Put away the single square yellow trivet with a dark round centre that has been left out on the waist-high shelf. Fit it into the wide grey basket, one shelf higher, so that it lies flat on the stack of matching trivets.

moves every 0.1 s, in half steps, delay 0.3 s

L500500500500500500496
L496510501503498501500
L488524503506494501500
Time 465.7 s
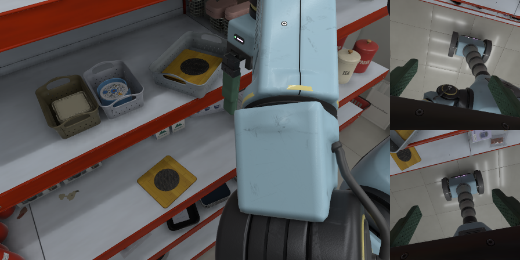C550 R550580398500600500582500557110e613561383 L524575328500600500583500556110e518555262

L477544506511488502500
L465566509518480502500
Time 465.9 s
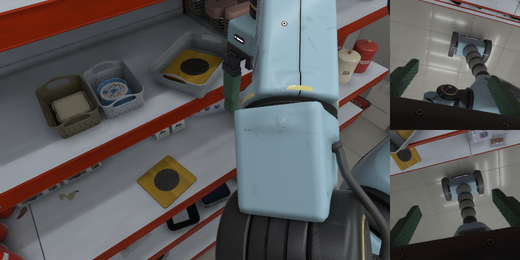C550 R550580398500600500582500557110e613561383 L524575328500600500583500556108e518555262

L456582511523476501500
L454588510523476501500
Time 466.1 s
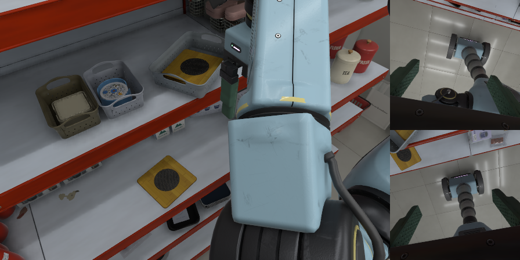C550 R550580398500600500582500557110e613561383 L523577328500600502582499558106e516556261

L452588511523476501500
L450590512524476503500
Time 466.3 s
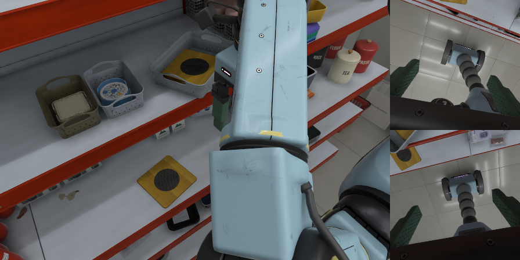C550 R550580398500600500582500557110e613561383 L518587330498599511576494565106e513560257

L449592511524476503500
L446592510522476504500
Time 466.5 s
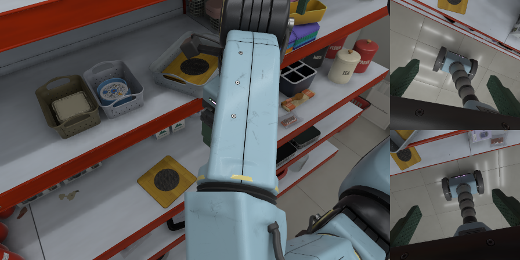C550 R550580398500600500582500557110e613561383 L513597331496598519569489571106e508567252

L447590512521476505500
L450588512518478505500
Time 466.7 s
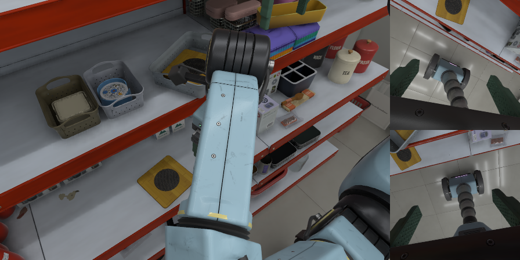C550 R550580398500600500582500557110e613561383 L507607332493596527563483576106e504575248

L452584511516478506500
L452584511516478506500
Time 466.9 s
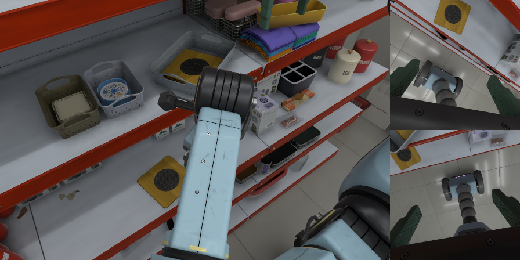C550 R550580398500600500582500557110e613561383 L501617333489593534556477580106e499585244

L450586512513478508500
L447590515510478508500e487626516
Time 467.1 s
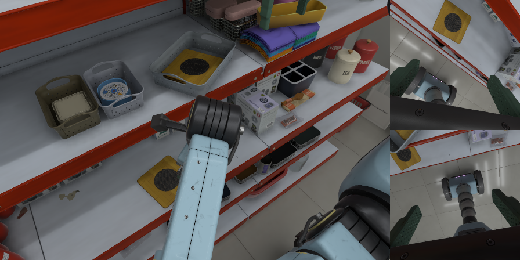C550 R550580398500600500582500557110e613561383 L497625334486591538551473582106e495596242

L446592517507476510500e497598509
L446592517505476511500e505554507
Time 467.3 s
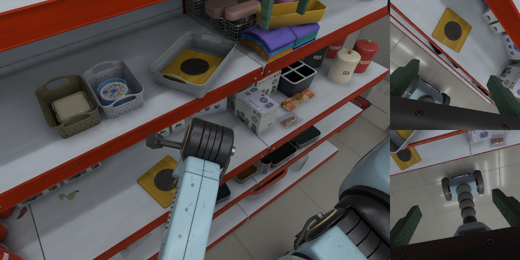C550 R550580398500600500582500557110e613561383 L491636336479588544543468584106e491610243

L449590518502478513500e502528506
L449586518499478513500e496532519
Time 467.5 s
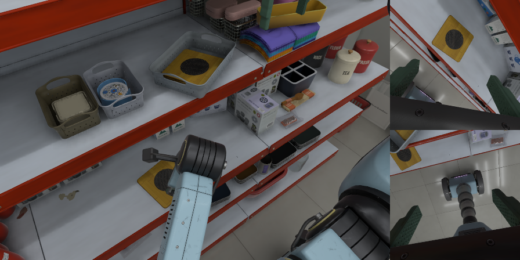C550 R550580398500600500582500557110e613561383 L485646338473585545537466587106e489624244

L450582522496478512500e494562538
L449584525495476513500e500588553
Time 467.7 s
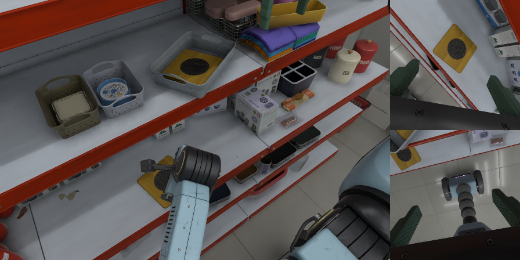C550 R550580398500600500582500557110e614561383 L480657340466583544530466589106e490631245

L452586528491476516500e506594561
L455584531489476515500e510586564
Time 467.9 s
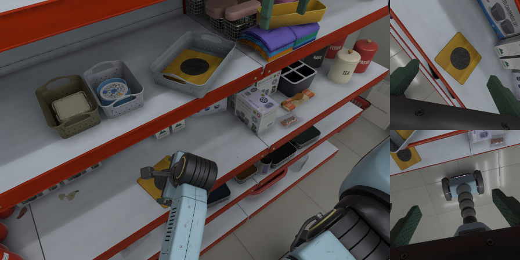C550 R550579398500600500582500557110e613561383 L475666343459582540525467591106e489634247

L458584534486476515500e514578573
L457584537484476516500e515566579
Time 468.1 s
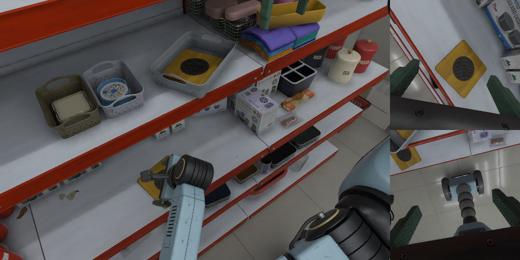C550 R550580398500600500582500557110e613561382 L469675346451580535518470594106e489644252

L459584540483476514500e507542585
L463578545481478511500e496514590
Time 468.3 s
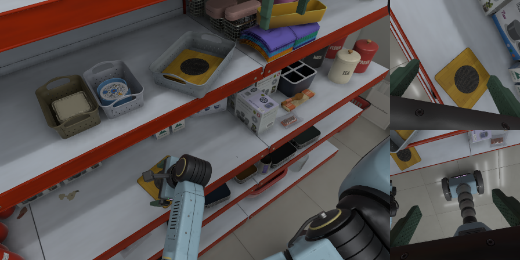C550 R550580398500600500582500557110e613561382 L465684350444579527511475596106e490654260

L465574548481478508500e494498597
L467570551482478505500e501496604
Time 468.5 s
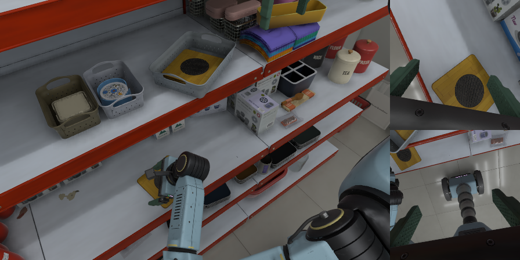C550 R550580398500600500582500557110e613561383 L461694355438577518504481598106e492662269

L471566556482480495500e508492611
L477560562484482487500e514480616
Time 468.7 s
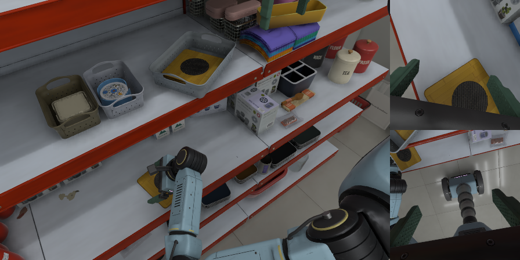C550 R550580398500600500582500557110e613561382 L457702361435575507497488599106e492664279

L483548563486486480500e519468616
L488536557490488475500e522462603
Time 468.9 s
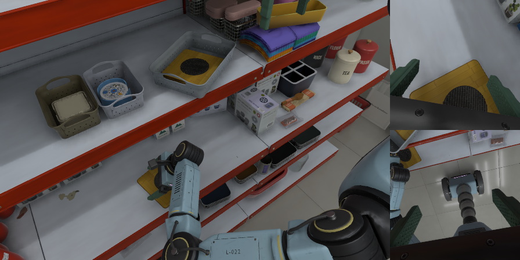C550 R550580398500600500582500557110e613561382 L455708366433574500491492599106e492663291

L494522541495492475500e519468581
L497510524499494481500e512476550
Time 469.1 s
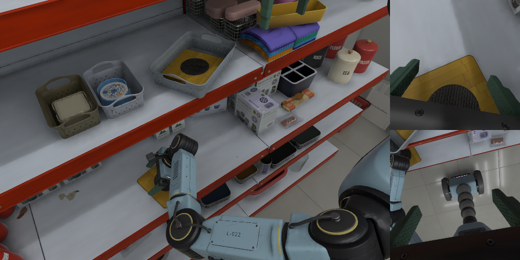C550 R550580398500600500582500557110e613561382 L453716375438578489483501599106e494662304

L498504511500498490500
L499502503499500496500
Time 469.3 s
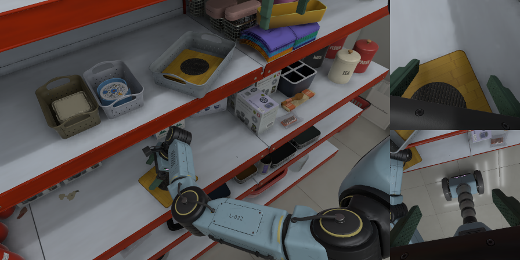C550 R550580398500600500582500557110e613561383 L452720381446583484480506598106e496658316

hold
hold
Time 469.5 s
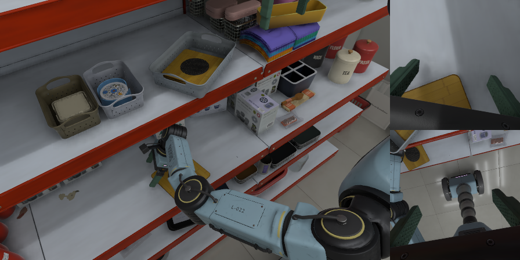C550 R550580398500600500582500557110e613561382 L452720383451585483479507597106e498655322

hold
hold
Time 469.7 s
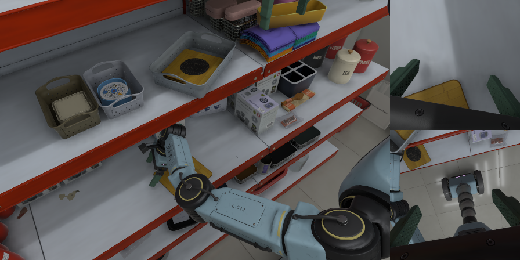C550 R550580398500600500582500557110e613561382 L452720384452586483479508597106e499654323

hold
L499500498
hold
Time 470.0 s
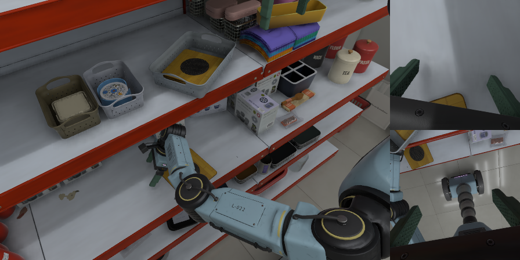C550 R550580398500600500582500557110e613561382 L452720383452586483479508597106e499654323

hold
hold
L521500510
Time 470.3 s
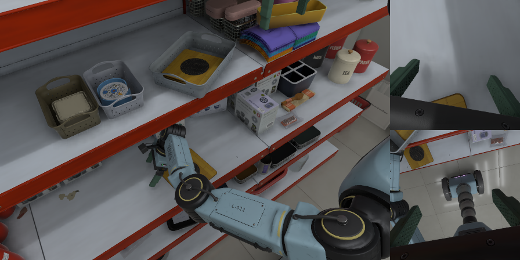C550 R550580398500600500582500557110e613561382 L451720383452586483479508597106e498654323

L546500522
L573500535
L584500542
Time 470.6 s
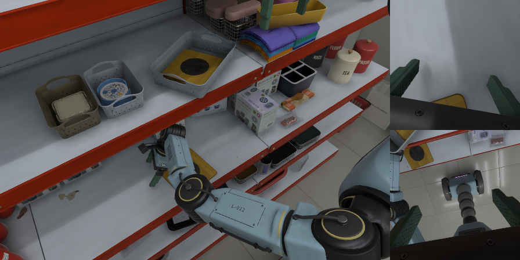C550 R550580398500600500582500557110e613561382 L451720383452586483479508597106e498654323

L577500537
L554500526e516496523
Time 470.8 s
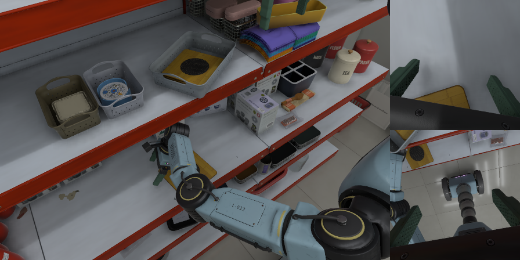C550 R550580398500600500582500557110e613561382 L455720385452586483479508597106e499655324

L529500514e507492514
hold
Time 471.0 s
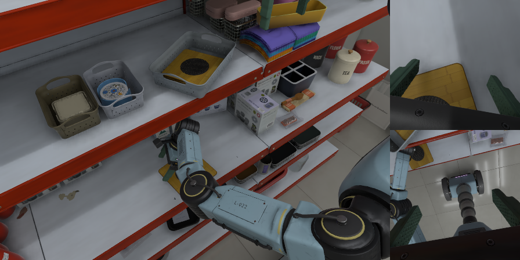C550 R550580398500600500582500557110e613561382 L466720390452586483479508597106e502656327

hold
hold
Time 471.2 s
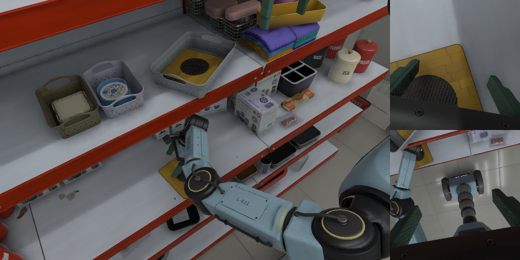C550 R550580398500600500582500557110e613561382 L472720393452586483479508597106e504656330

hold
hold
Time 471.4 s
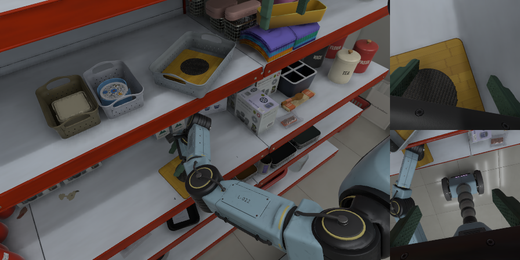C550 R550580398500600500582500557110e613561383 L474720394452586483479508597106e504655330

L498500501
hold
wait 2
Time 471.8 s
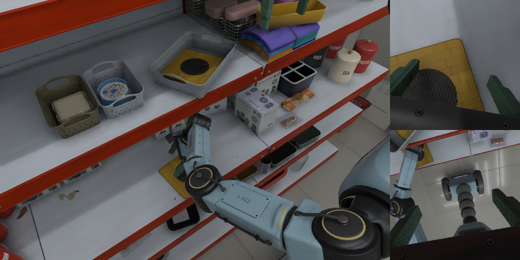C550 R550580398500600500582500557110e613561383 L473720394452586483479508597106e504655330

L502512503
L504522502
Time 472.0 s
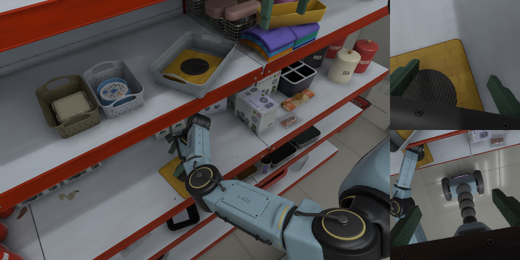C550 R550580398500600500582500557110e613561383 L473720394452586483479508597106e504655331

L508522497
L510516493
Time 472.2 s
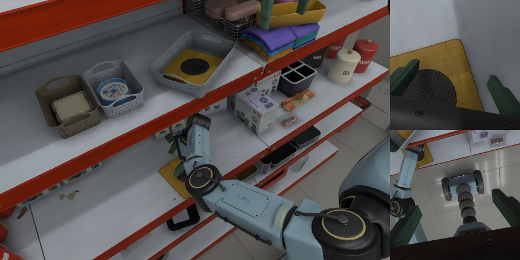C550 R550580398500600500582500557110e613561383 L473720394452586483479508597106e504655331

L514508488
L520506484
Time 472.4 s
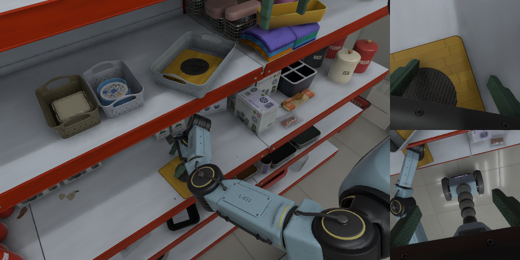C550 R550580398500600500582500557110e613561383 L474723394452586483479508597106e506656331

L525504487
L528504495
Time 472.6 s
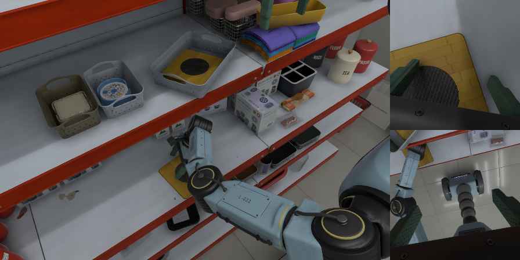C550 R550580398500600500582500557110e613561383 L475724393452586483479507597107e506657331

L525504497
L523504499
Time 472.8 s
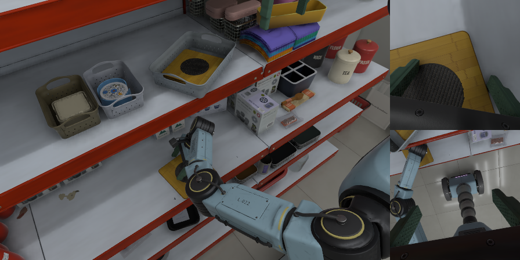C550 R550580398500600500582500557110e613561383 L476724392452586484478506597107e505658329

L514504500
hold
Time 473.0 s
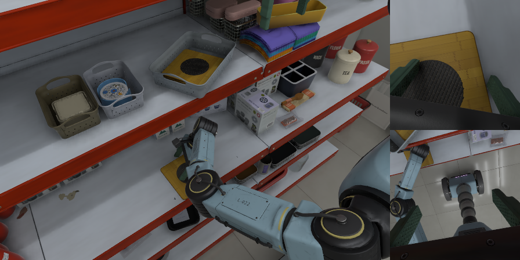C550 R550580398500600500582500557110e613561383 L479724392452586484478506597106e504658328

hold
hold
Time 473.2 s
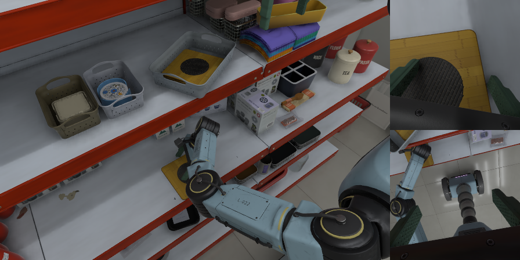C550 R550580398500600500582500557110e613561383 L480724392451586483478506597107e505658328

L508496497501502497500
L509488496506502498500
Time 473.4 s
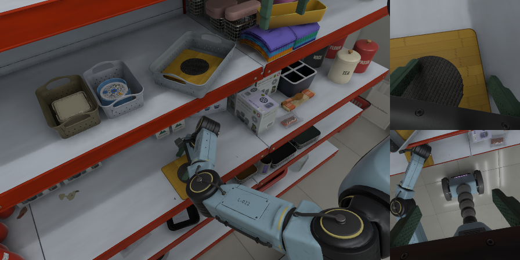C550 R550580398500600500582500557110e613561383 L481724392451586483478506597107e505658329

L508476494516502501500
L509468492522502504500
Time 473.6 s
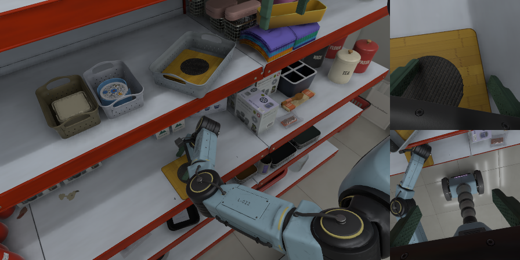C550 R550580398500600500582500557110e613561383 L481724392451586484478506597107e505658329

L511464488528500505500
L514462485532496505473
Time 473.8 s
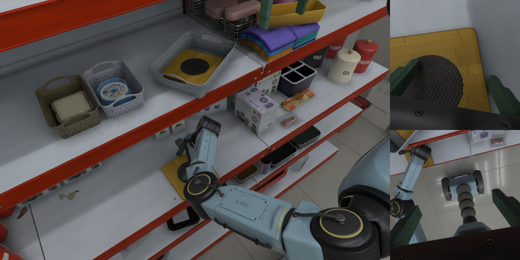C550 R550580398500600500582500557110e613561383 L481723392451586486478503597107e503658327

L517460486533496499500
L520456486530498491460
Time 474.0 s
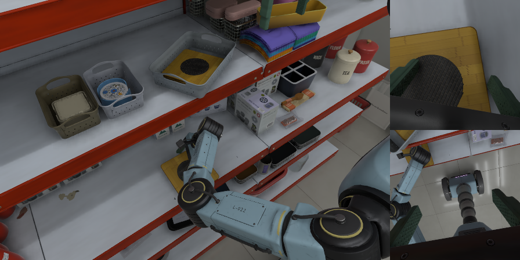C550 R550580398500600500582500557110e613561383 L482718392449586496478491597107e500658322

L521462478525502483465
L524468474520504476500
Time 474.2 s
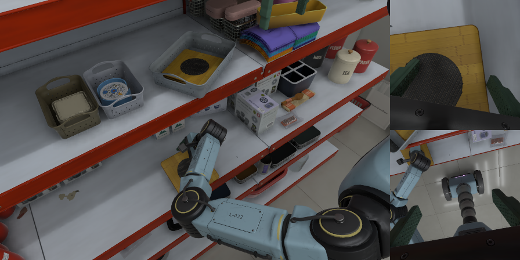C550 R550580398500600500582500557110e613561383 L483713391447584508476477594098e496658316

L525478469516508470500
L523482470512512468487
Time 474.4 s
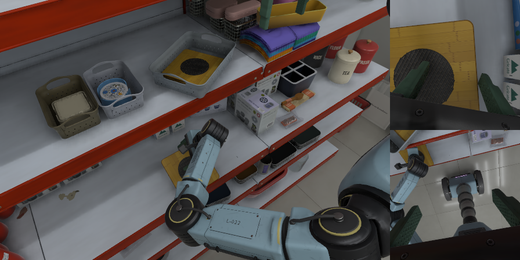C550 R550580398500600499582500557110e613561383 L484707392450584519475464590071e493657310

L521482474510514469500
L522490473506516467500
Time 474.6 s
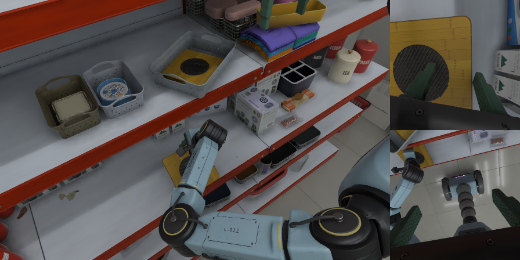C550 R550580398500600499582500557110e613561383 L485703391455585527473459587059e490655304

L522490473505516465500
L524490474505516465494
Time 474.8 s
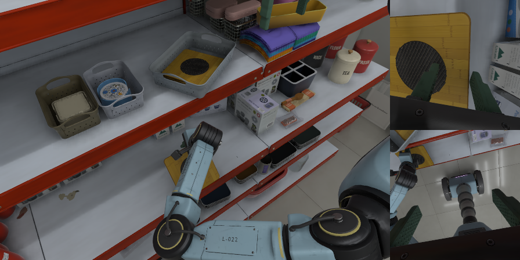C550 R550580398500600500582500557110e613561383 L487698389468587537472454585049e488654297

L526490470503506466500
L531490464499496467492
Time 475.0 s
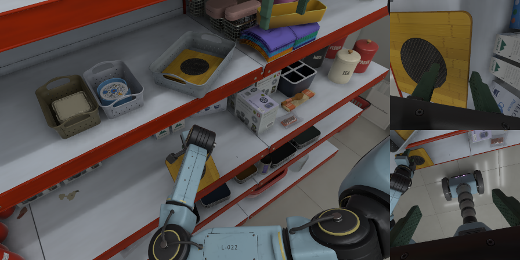C550 R550580398500600500582500557110e613561383 L489695386481589542472454584048e486652291

L533490463495488472500
L533498463489482476500
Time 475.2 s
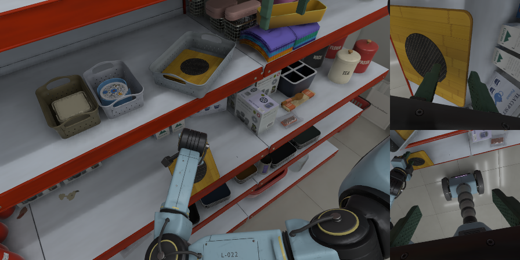C550 R550580398500600500582500557110e613561383 L491693384494588546470454584044e485650286

L529500468486480483500
L520490479489482491500
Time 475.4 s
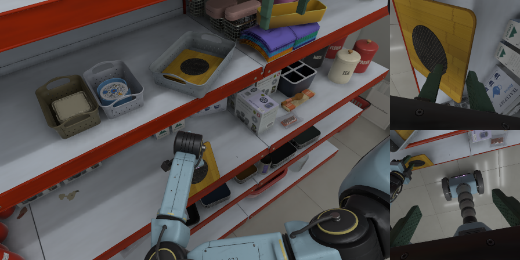C550 R550580398500600500582500557110e613561383 L494690381502588547462457582037e485649281

L512494489492490496500
hold
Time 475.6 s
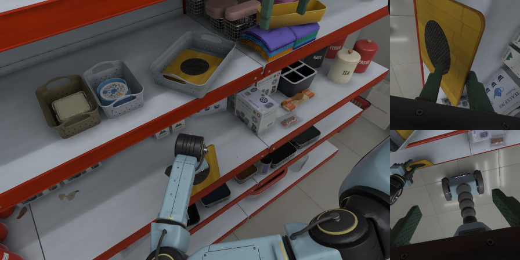C550 R550580398500600500582500557110e613561383 L497690377506590544453464580036e484648279

L500500500
hold
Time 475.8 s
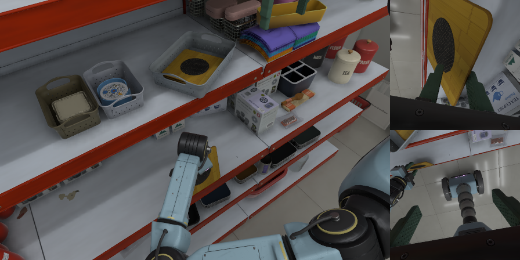C550 R550580398500600500582500557110e613561383 L499689375506591541447468578036e484648279

hold
hold
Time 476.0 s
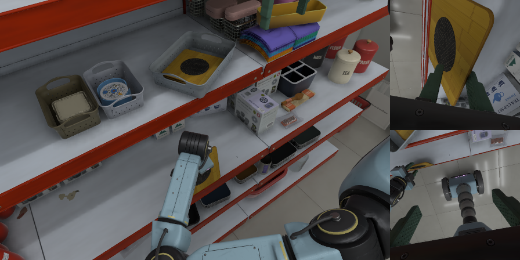C550 R550580398500600500582500557110e613561383 L500689375506591540447469579036e484648279

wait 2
L501500502
hold
L500500500
hold
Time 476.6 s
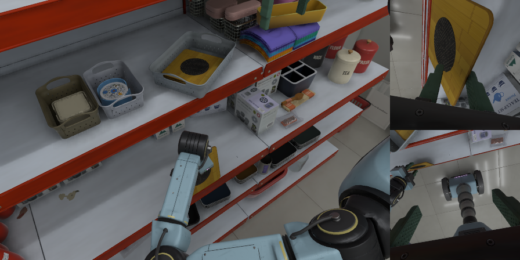C550 R550580398500600500582500557110e613561383 L499689375506591540447469579036e484648279

L501500497496498501500
L504500495487498502500
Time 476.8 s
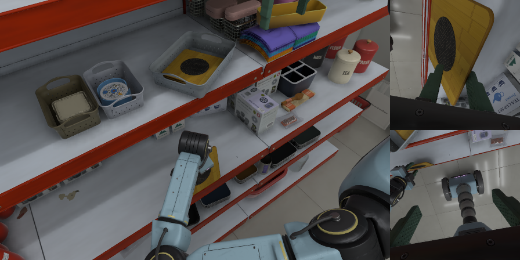C550 R550580398500600500582500557110e613561383 L500689375506591540447469579036e484648279

L505502494478498503500
L506502491471496503500
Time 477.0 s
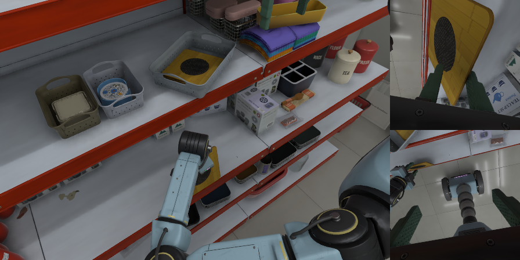C550 R550580398500600500582500557110e613561383 L500689375506592540446469579036e484648279

L506502488468496503500
L506502488468498503500
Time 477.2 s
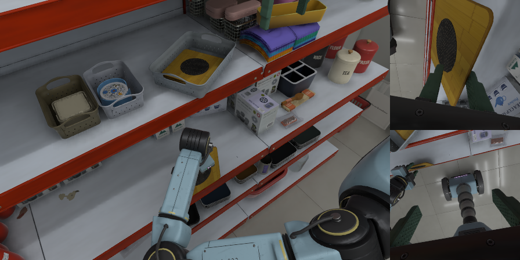C550 R550580398500600500582500557110e613561383 L500689374505594534446474580036e484648281

L508500490469498504500
L506498491473498504500
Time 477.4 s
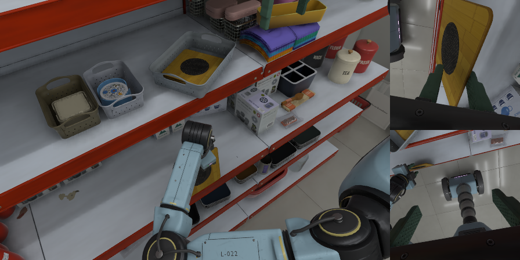C550 R550580398500600500582500557110e613561383 L501689373503597523445483582036e484648287

L503500493482498502500
L502500496
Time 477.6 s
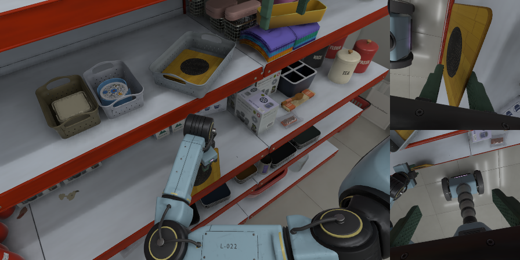C550 R550580398500600500582500557110e613561383 L501689372502599514445490583036e485648292

hold
hold
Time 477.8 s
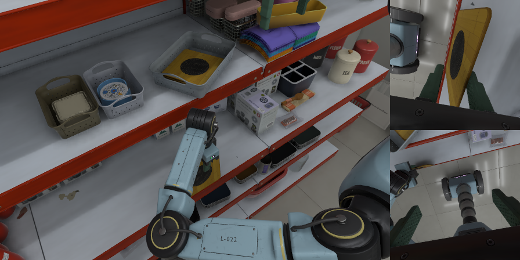C550 R550580398500600500582500557110e613561383 L502689371500600502444499583036e485647297

L500500500500500500464
hold
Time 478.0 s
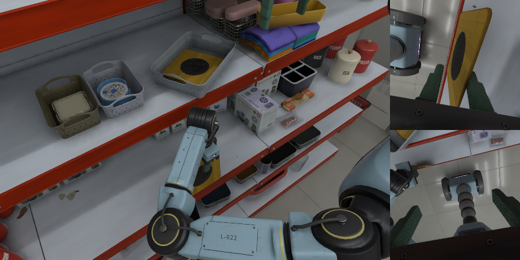C550 R550580398500600500582500557110e613561383 L502689370500600500444500583036e485647298

hold
hold
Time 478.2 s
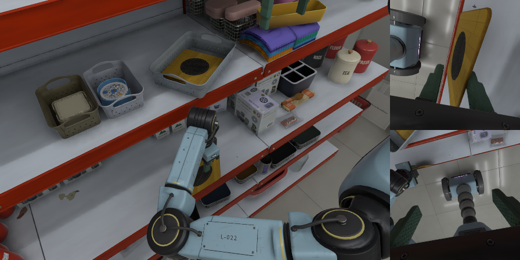C550 R550580398500600500582500557110e613561383 L502689370500600500444500583036e485647298

hold
hold
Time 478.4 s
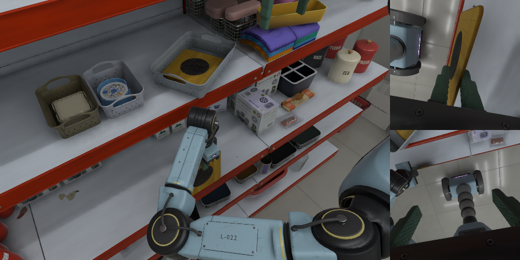C550 R550580398500600500582500557110e613561383 L502689370500600500444500583010e485647298

L500490500
L503474498e493478500
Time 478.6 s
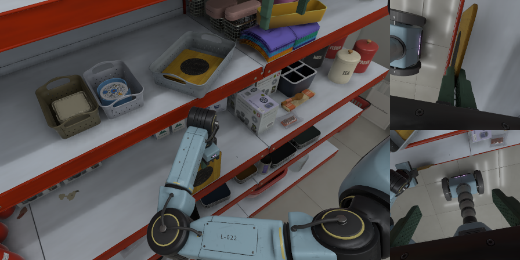C550 R550580398500600500582500557110e613561383 L502689370500600500444500583004e485647298

L504462495e488464501
L503460493e489466498
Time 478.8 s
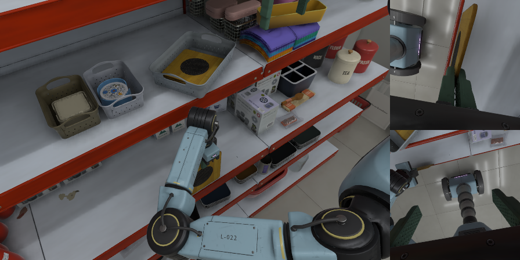C550 R550580398500600500582500557110e613561383 L502689370500600500444500583004e485647298

L504470495
L502486499
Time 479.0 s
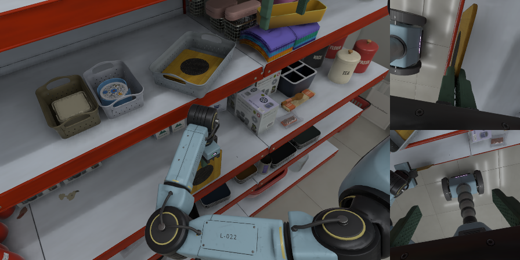C550 R550580398500600500582500557110e613561383 L502686370500600500444500583004e485645299

L500496500
hold
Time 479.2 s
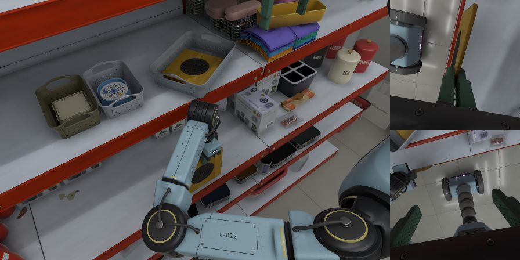C550 R550580398500600500582500557110e613561382 L503682369500600500444500583004e483641298

hold
L502492496501496497500
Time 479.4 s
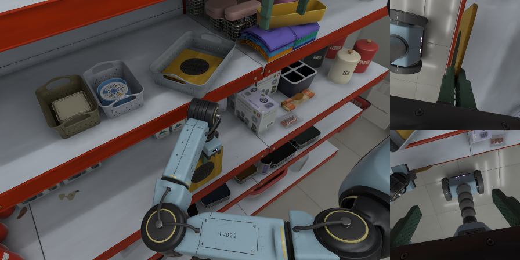C550 R550580398500600500582500557110e613561382 L503681369500600500444500583004e483640298

L502482492500492493500e494482487
L504464485503484486500e490470478
L506448481504478481500e488470469
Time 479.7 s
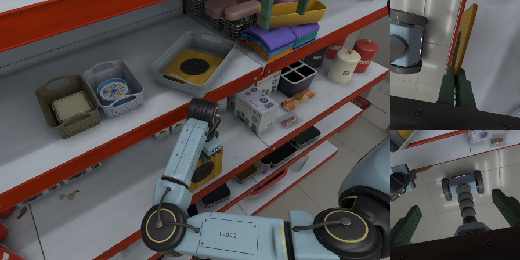C550 R550580398500600500582500557110e613561382 L503680369500600500444500583004e483640298

L510438479501476477500
L510434479503476476500
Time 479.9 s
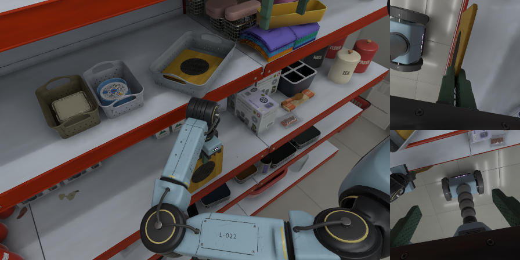C550 R550580398500600500582500557110e613561383 L503679368503600500441502581004e483639297

L510432483503476476500
L509430484502474474500
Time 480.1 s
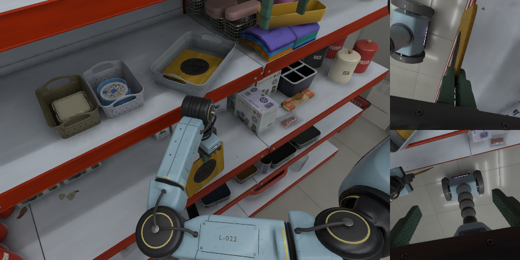C550 R550580398500600500582500557110e613561383 L504673366510599502435505576004e481635294

L509430489502476474500
L510430490503476476500
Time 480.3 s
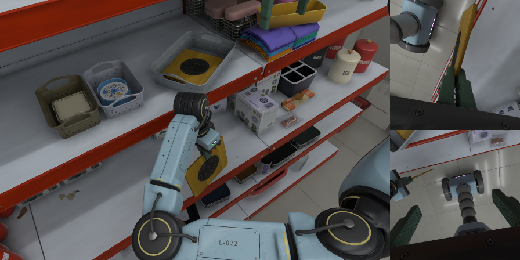C550 R550580398500600500582500557110e613561382 L505668364516599503430509571004e481633291

L510430493501476477500
L509428496502476474500
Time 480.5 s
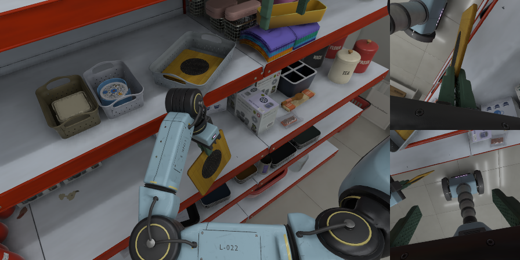C550 R550580398500600500582500557110e613561382 L506658362527596507424517562004e480631289

L508428502502476474500
L507430503502476474500
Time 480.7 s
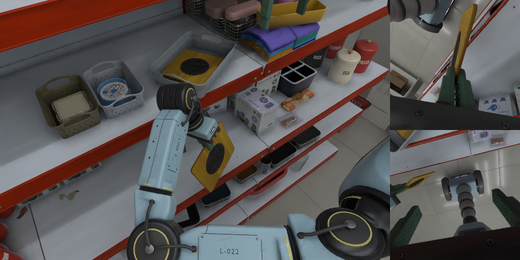C550 R550580398500600500582500557110e613561382 L507650361535593511420524555004e480629287

L507432507502476474500
L505432511502474474500
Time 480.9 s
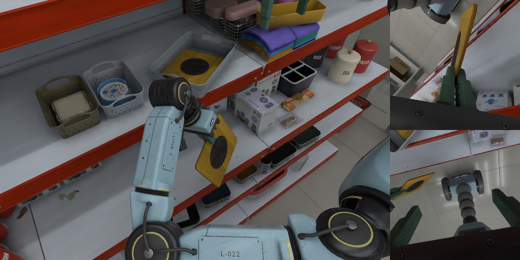C550 R550580398500600500582500557110e613561382 L508642361543589515418531548004e480627286

L503436515500476476500
L502440518501476477500
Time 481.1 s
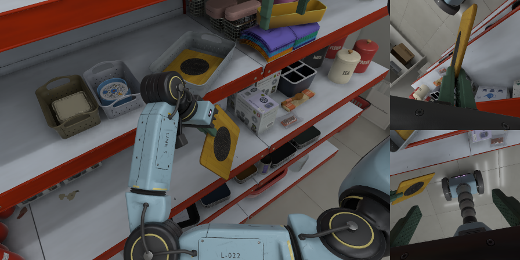C550 R550580398500600500582500557110e613561382 L509635361549585520417539540004e479626285

L500442522502476474500
L498442526502476474500
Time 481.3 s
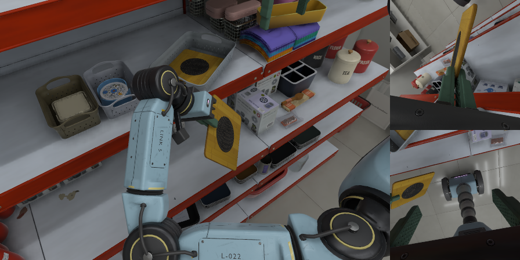C550 R550580398500600500582500557110e613561382 L509627362555579526418547532004e479624285

L495448532500474476500
L493454536500474476500
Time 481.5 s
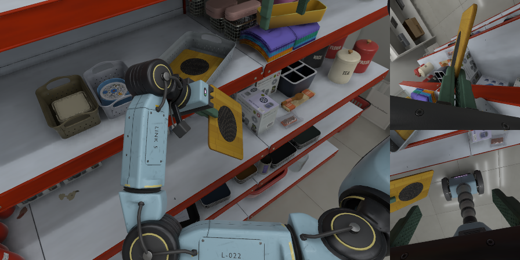C550 R550580398500600500582500557110e613561382 L510622364558576530419552526004e479623286

L492458537500476476500
L489462541500474476500
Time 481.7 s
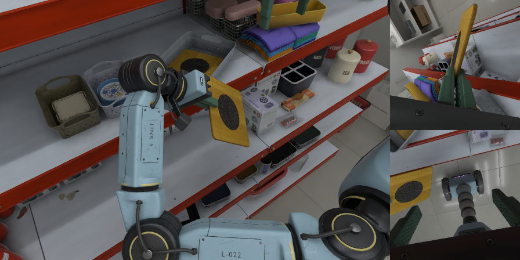C550 R550580398500600500582500557110e613561382 L510615366563569536422560519004e479622287

L486470546501474477500
L482476549500474478500
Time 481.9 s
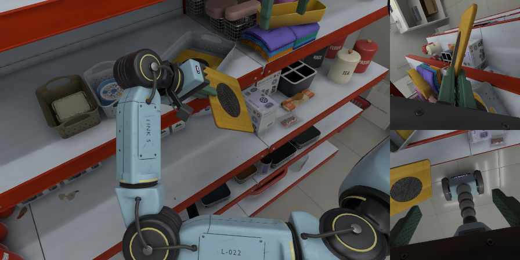C550 R550580398500600500582500557110e613561382 L509609371565562544428569510004e479621289

L481480554500476478500
L478486559500474478500
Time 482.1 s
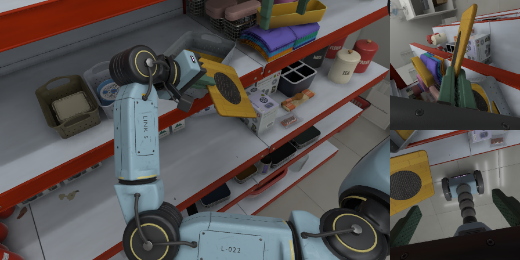C550 R550580398500600500582500557110e613561382 L508604375566556550434575503004e480621290

L475492563498472480500
L470498566498472480500
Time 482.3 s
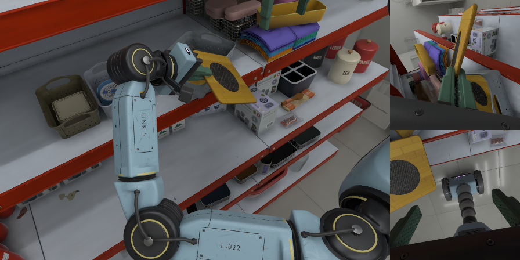C550 R550580398500600500582500557110e613561382 L506602381565551556441580497004e480620292

L468504573497472478500
L464512578495472479500
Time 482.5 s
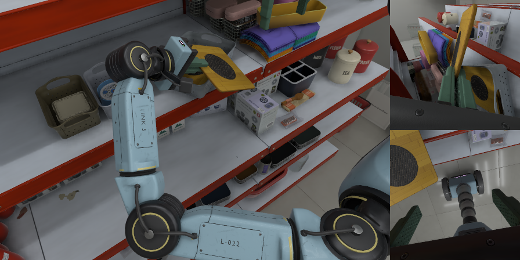C550 R550580398500600500582500557110e613561382 L503600387564545562448585491004e480621295

L464516578495472482500
L464518575494472485500
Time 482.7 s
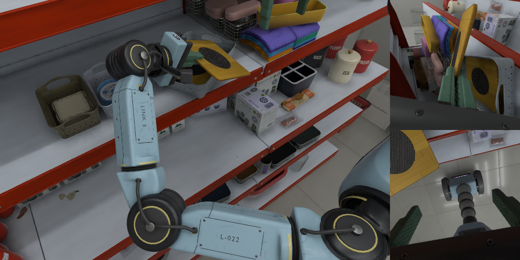C550 R550580398500600500582500557110e613561382 L500600395560541568456589485004e481621298

L468518566495476486500
L471518556495480489500
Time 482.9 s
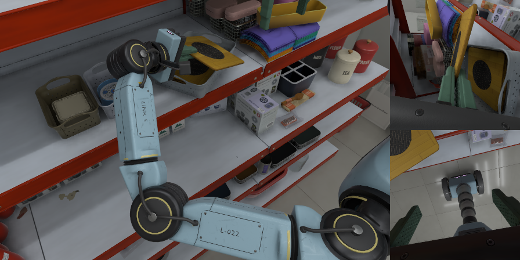C550 R550580398500600500582500557110e613561382 L496601403556538574466592479004e481621302

L479514541497486492500
L489508522499492496500
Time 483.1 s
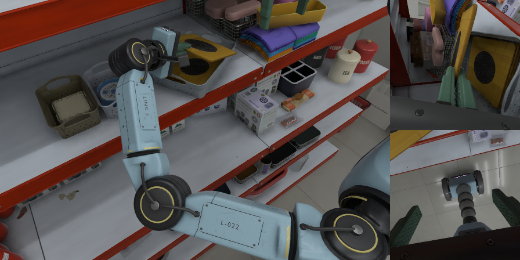C550 R550580398500600500582500557110e613561382 L492603412550537578474593473004e483621307

L494504509499496498500
hold
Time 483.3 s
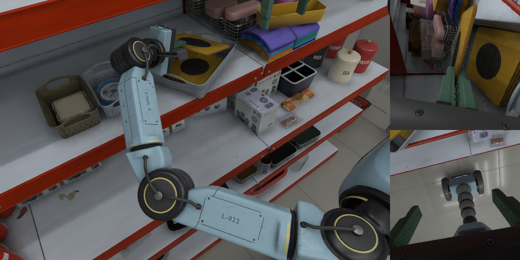C550 R550580398500600500582500557110e613561382 L489605418546536581480593470004e484621311

L500500500
hold
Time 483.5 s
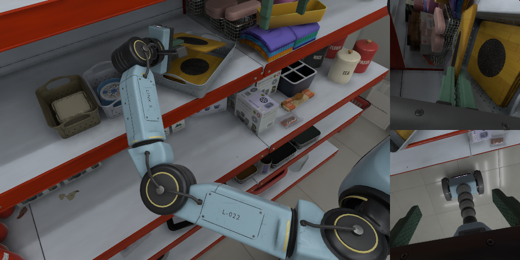C550 R550580398500600500582500557110e613561382 L488606421544536582483593469004e485621312

L501502502500500500500
L507514507493500505500
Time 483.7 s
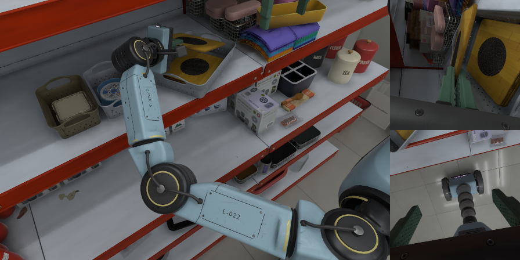C550 R550580398500600500582500557110e613561382 L487606421543536583483593468004e485620313

L512530514486500507500
L511540516486500507500
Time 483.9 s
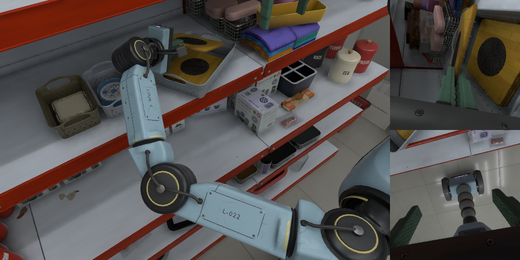C550 R550580398500600500582500557110e613561382 L487606421543536583483593468004e485621313

L509544513487502506500
L505536507491500504500
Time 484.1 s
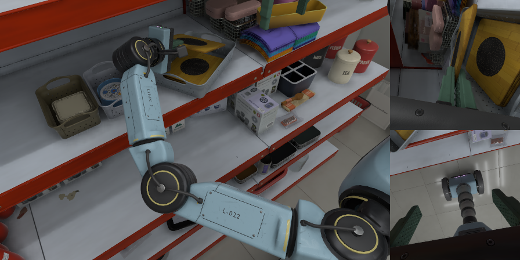C550 R550580398500600500582500557110e613561382 L488608422543538582482592466004e485620313

L501524502497500502516
L500512500498500501500
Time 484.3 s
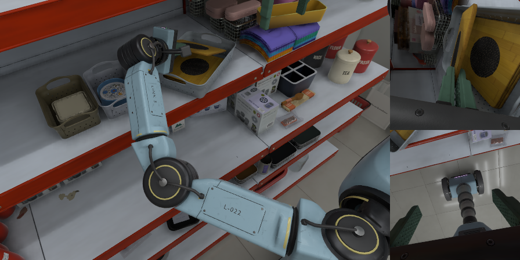C550 R550580398500600500582500557110e613561382 L489612424542544579479590461004e486620315

L499504498497500502531
L498506494489500505500
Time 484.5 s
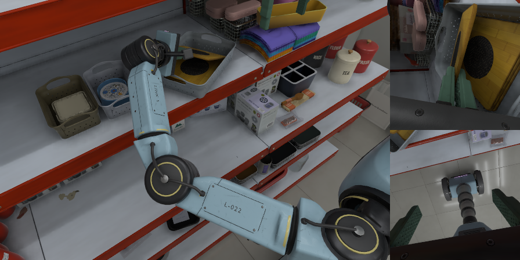C550 R550580398500600500582500557110e613561382 L490616425541548577478588457004e486620316

L495512489480500509500
L494518487475500513500
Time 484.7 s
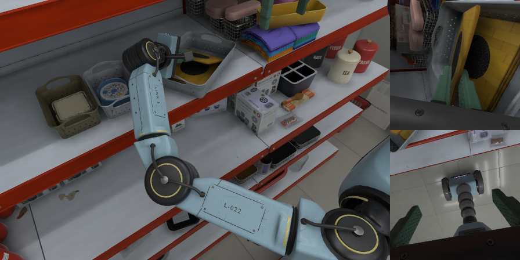C550 R550580398500600500582500557110e613561382 L490618425541549577477587457019e486621316

L495524489471500515500
L495532493470500516500
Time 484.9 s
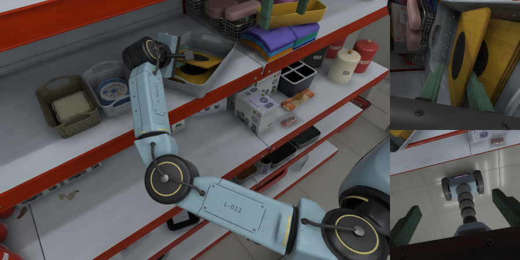C550 R550580398500600500582500557110e613561382 L490619424540553575476585453036e486619317

L499534498470500516500
L500534500470500516500
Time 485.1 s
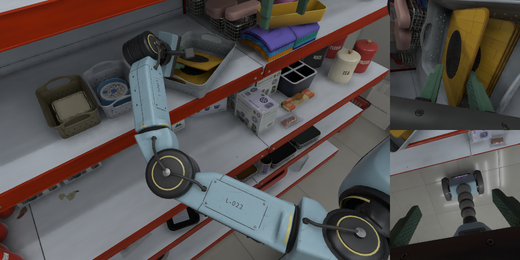C550 R550580398500600500582500557110e613561382 L489620423537561570472579446036e487616318

L500530500470500516500
L501526502474500515500
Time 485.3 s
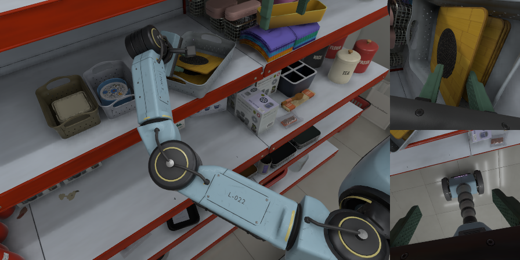C550 R550580398500600500582500557110e613561382 L488624422533571562467570437036e489613321

L503520501477500513500
L499512498482500510500
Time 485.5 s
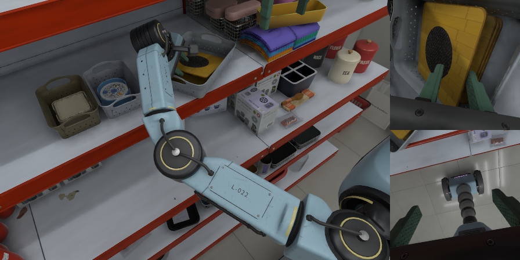C550 R550580398500600500582500557110e613561382 L488627422530577556464563431036e491611325

L498504497487500506500
hold
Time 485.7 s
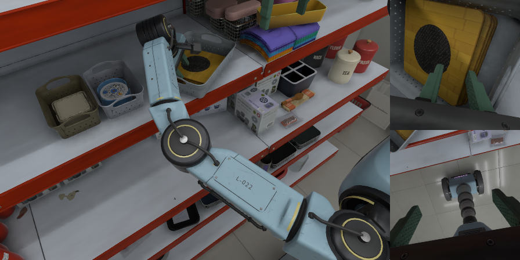C550 R550580398500600500582500557110e613561382 L489631422524586545460551424036e495608329

hold
hold
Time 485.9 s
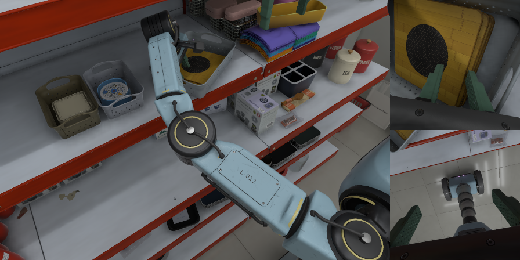C550 R550580398500600500582500557110e613561382 L489632422521589540458545421036e497606333

L500488500506500498500
L500474500511500495500
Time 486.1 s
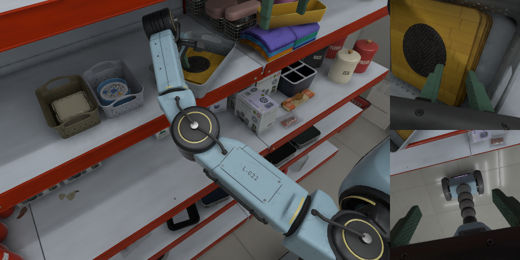C550 R550580398500600500582500557110e613561382 L488632422519591536457541419036e498605334

L499462498518500490500
L498454497524500486500
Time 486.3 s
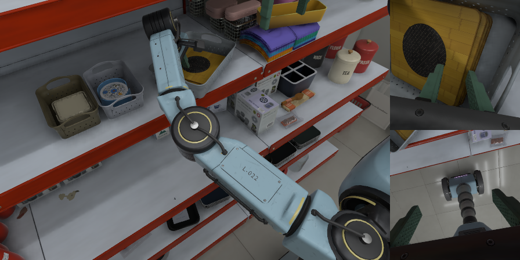C550 R550580398500600500582500557110e613561382 L488632422519591536457541419036e498605334

L497454495529500485500
L497458495530500484500
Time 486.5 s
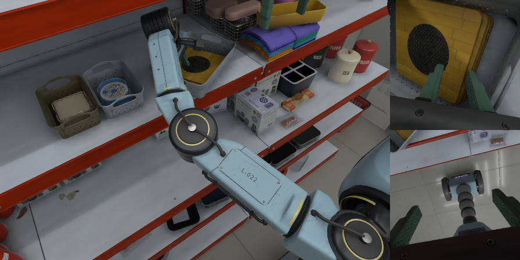C550 R550580398500600500582500557110e613561382 L488630422520590539458544421036e497605332

L498458494530500484500
L502460489529500485500
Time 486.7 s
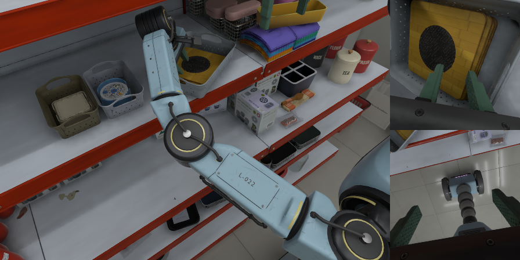C550 R550580398500600500582500557110e613561382 L488624421525584548461554426036e495606329

L515464473527500486500
L529472451523500487500
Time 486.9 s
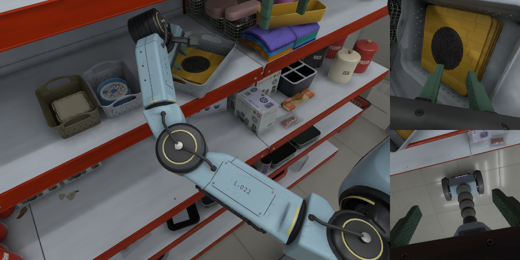C550 R550580398500600500582500557110e613561383 L488621421529579555463562431036e491608324

L541476433519500489500
L550480424514502493500
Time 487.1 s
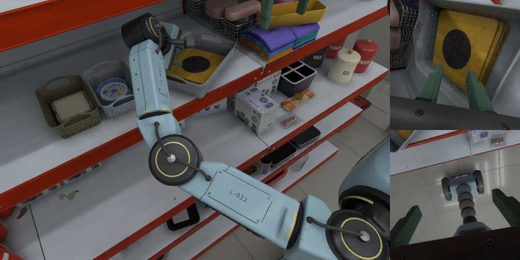C550 R550580398500600500582500557110e613561382 L488615420534568565468573440036e488610319

L552486421508502494500
L550490424503500498540
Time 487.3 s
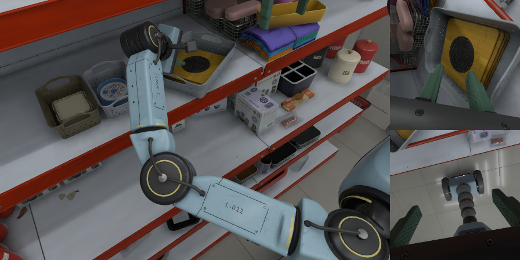C550 R550580398500600500582500557110e613561383 L491612415537560571472580447036e484614311

L540494438499500498540
L528496456499502498540
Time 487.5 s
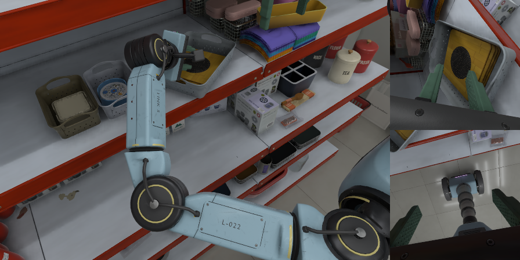C550 R550580398500600500582500557110e613561383 L495610408538556574474583451036e481617301

L514500478500502500527
hold
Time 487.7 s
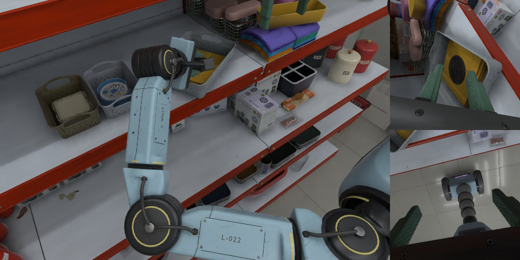C550 R550580398500600500582500557110e613561383 L502608398539553576475585453038e480618292

hold
hold
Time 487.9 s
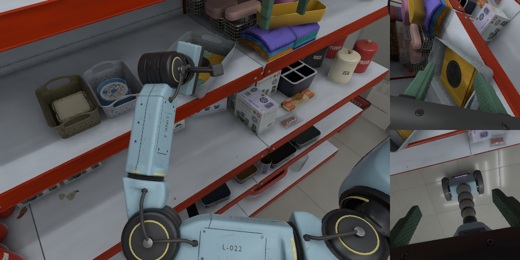C550 R550580398500600500582500557110e613561383 L505608393539553575476585453067e479618288

hold
hold
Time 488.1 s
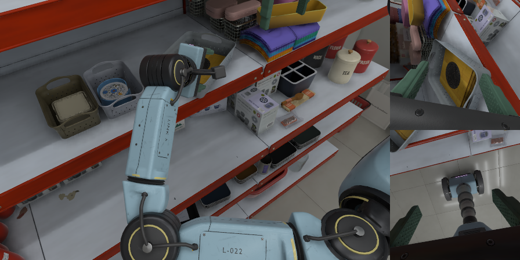C550 R550580398500600500582500557110e613561383 L506608392539553575475585453080e479618287

hold
hold
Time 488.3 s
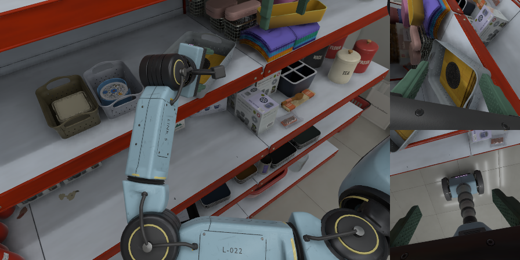C550 R550580398500600500582500557110e613561382 L506608392539553575475585453080e479618287

hold
hold
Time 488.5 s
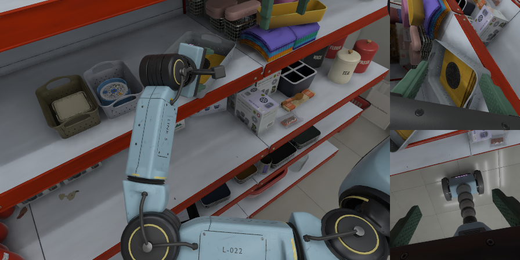C550 R550580398500600500582500557110e613561382 L506608392539553575475585453080e479618287

hold
hold
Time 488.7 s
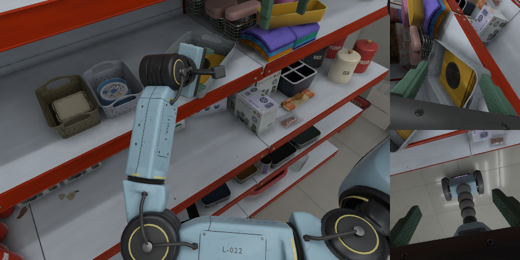C550 R550580398500600500582500557110e613561382 L506608392539553575475585453080e479618287

hold
hold
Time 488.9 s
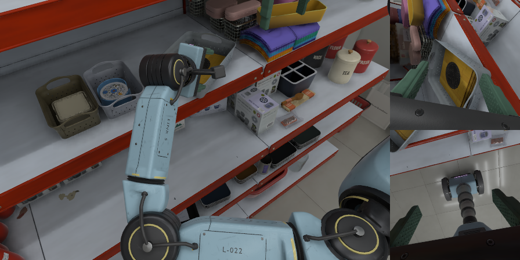C550 R550580398500600500582500557110e613561382 L506608392539553575475585453080e479618287

done
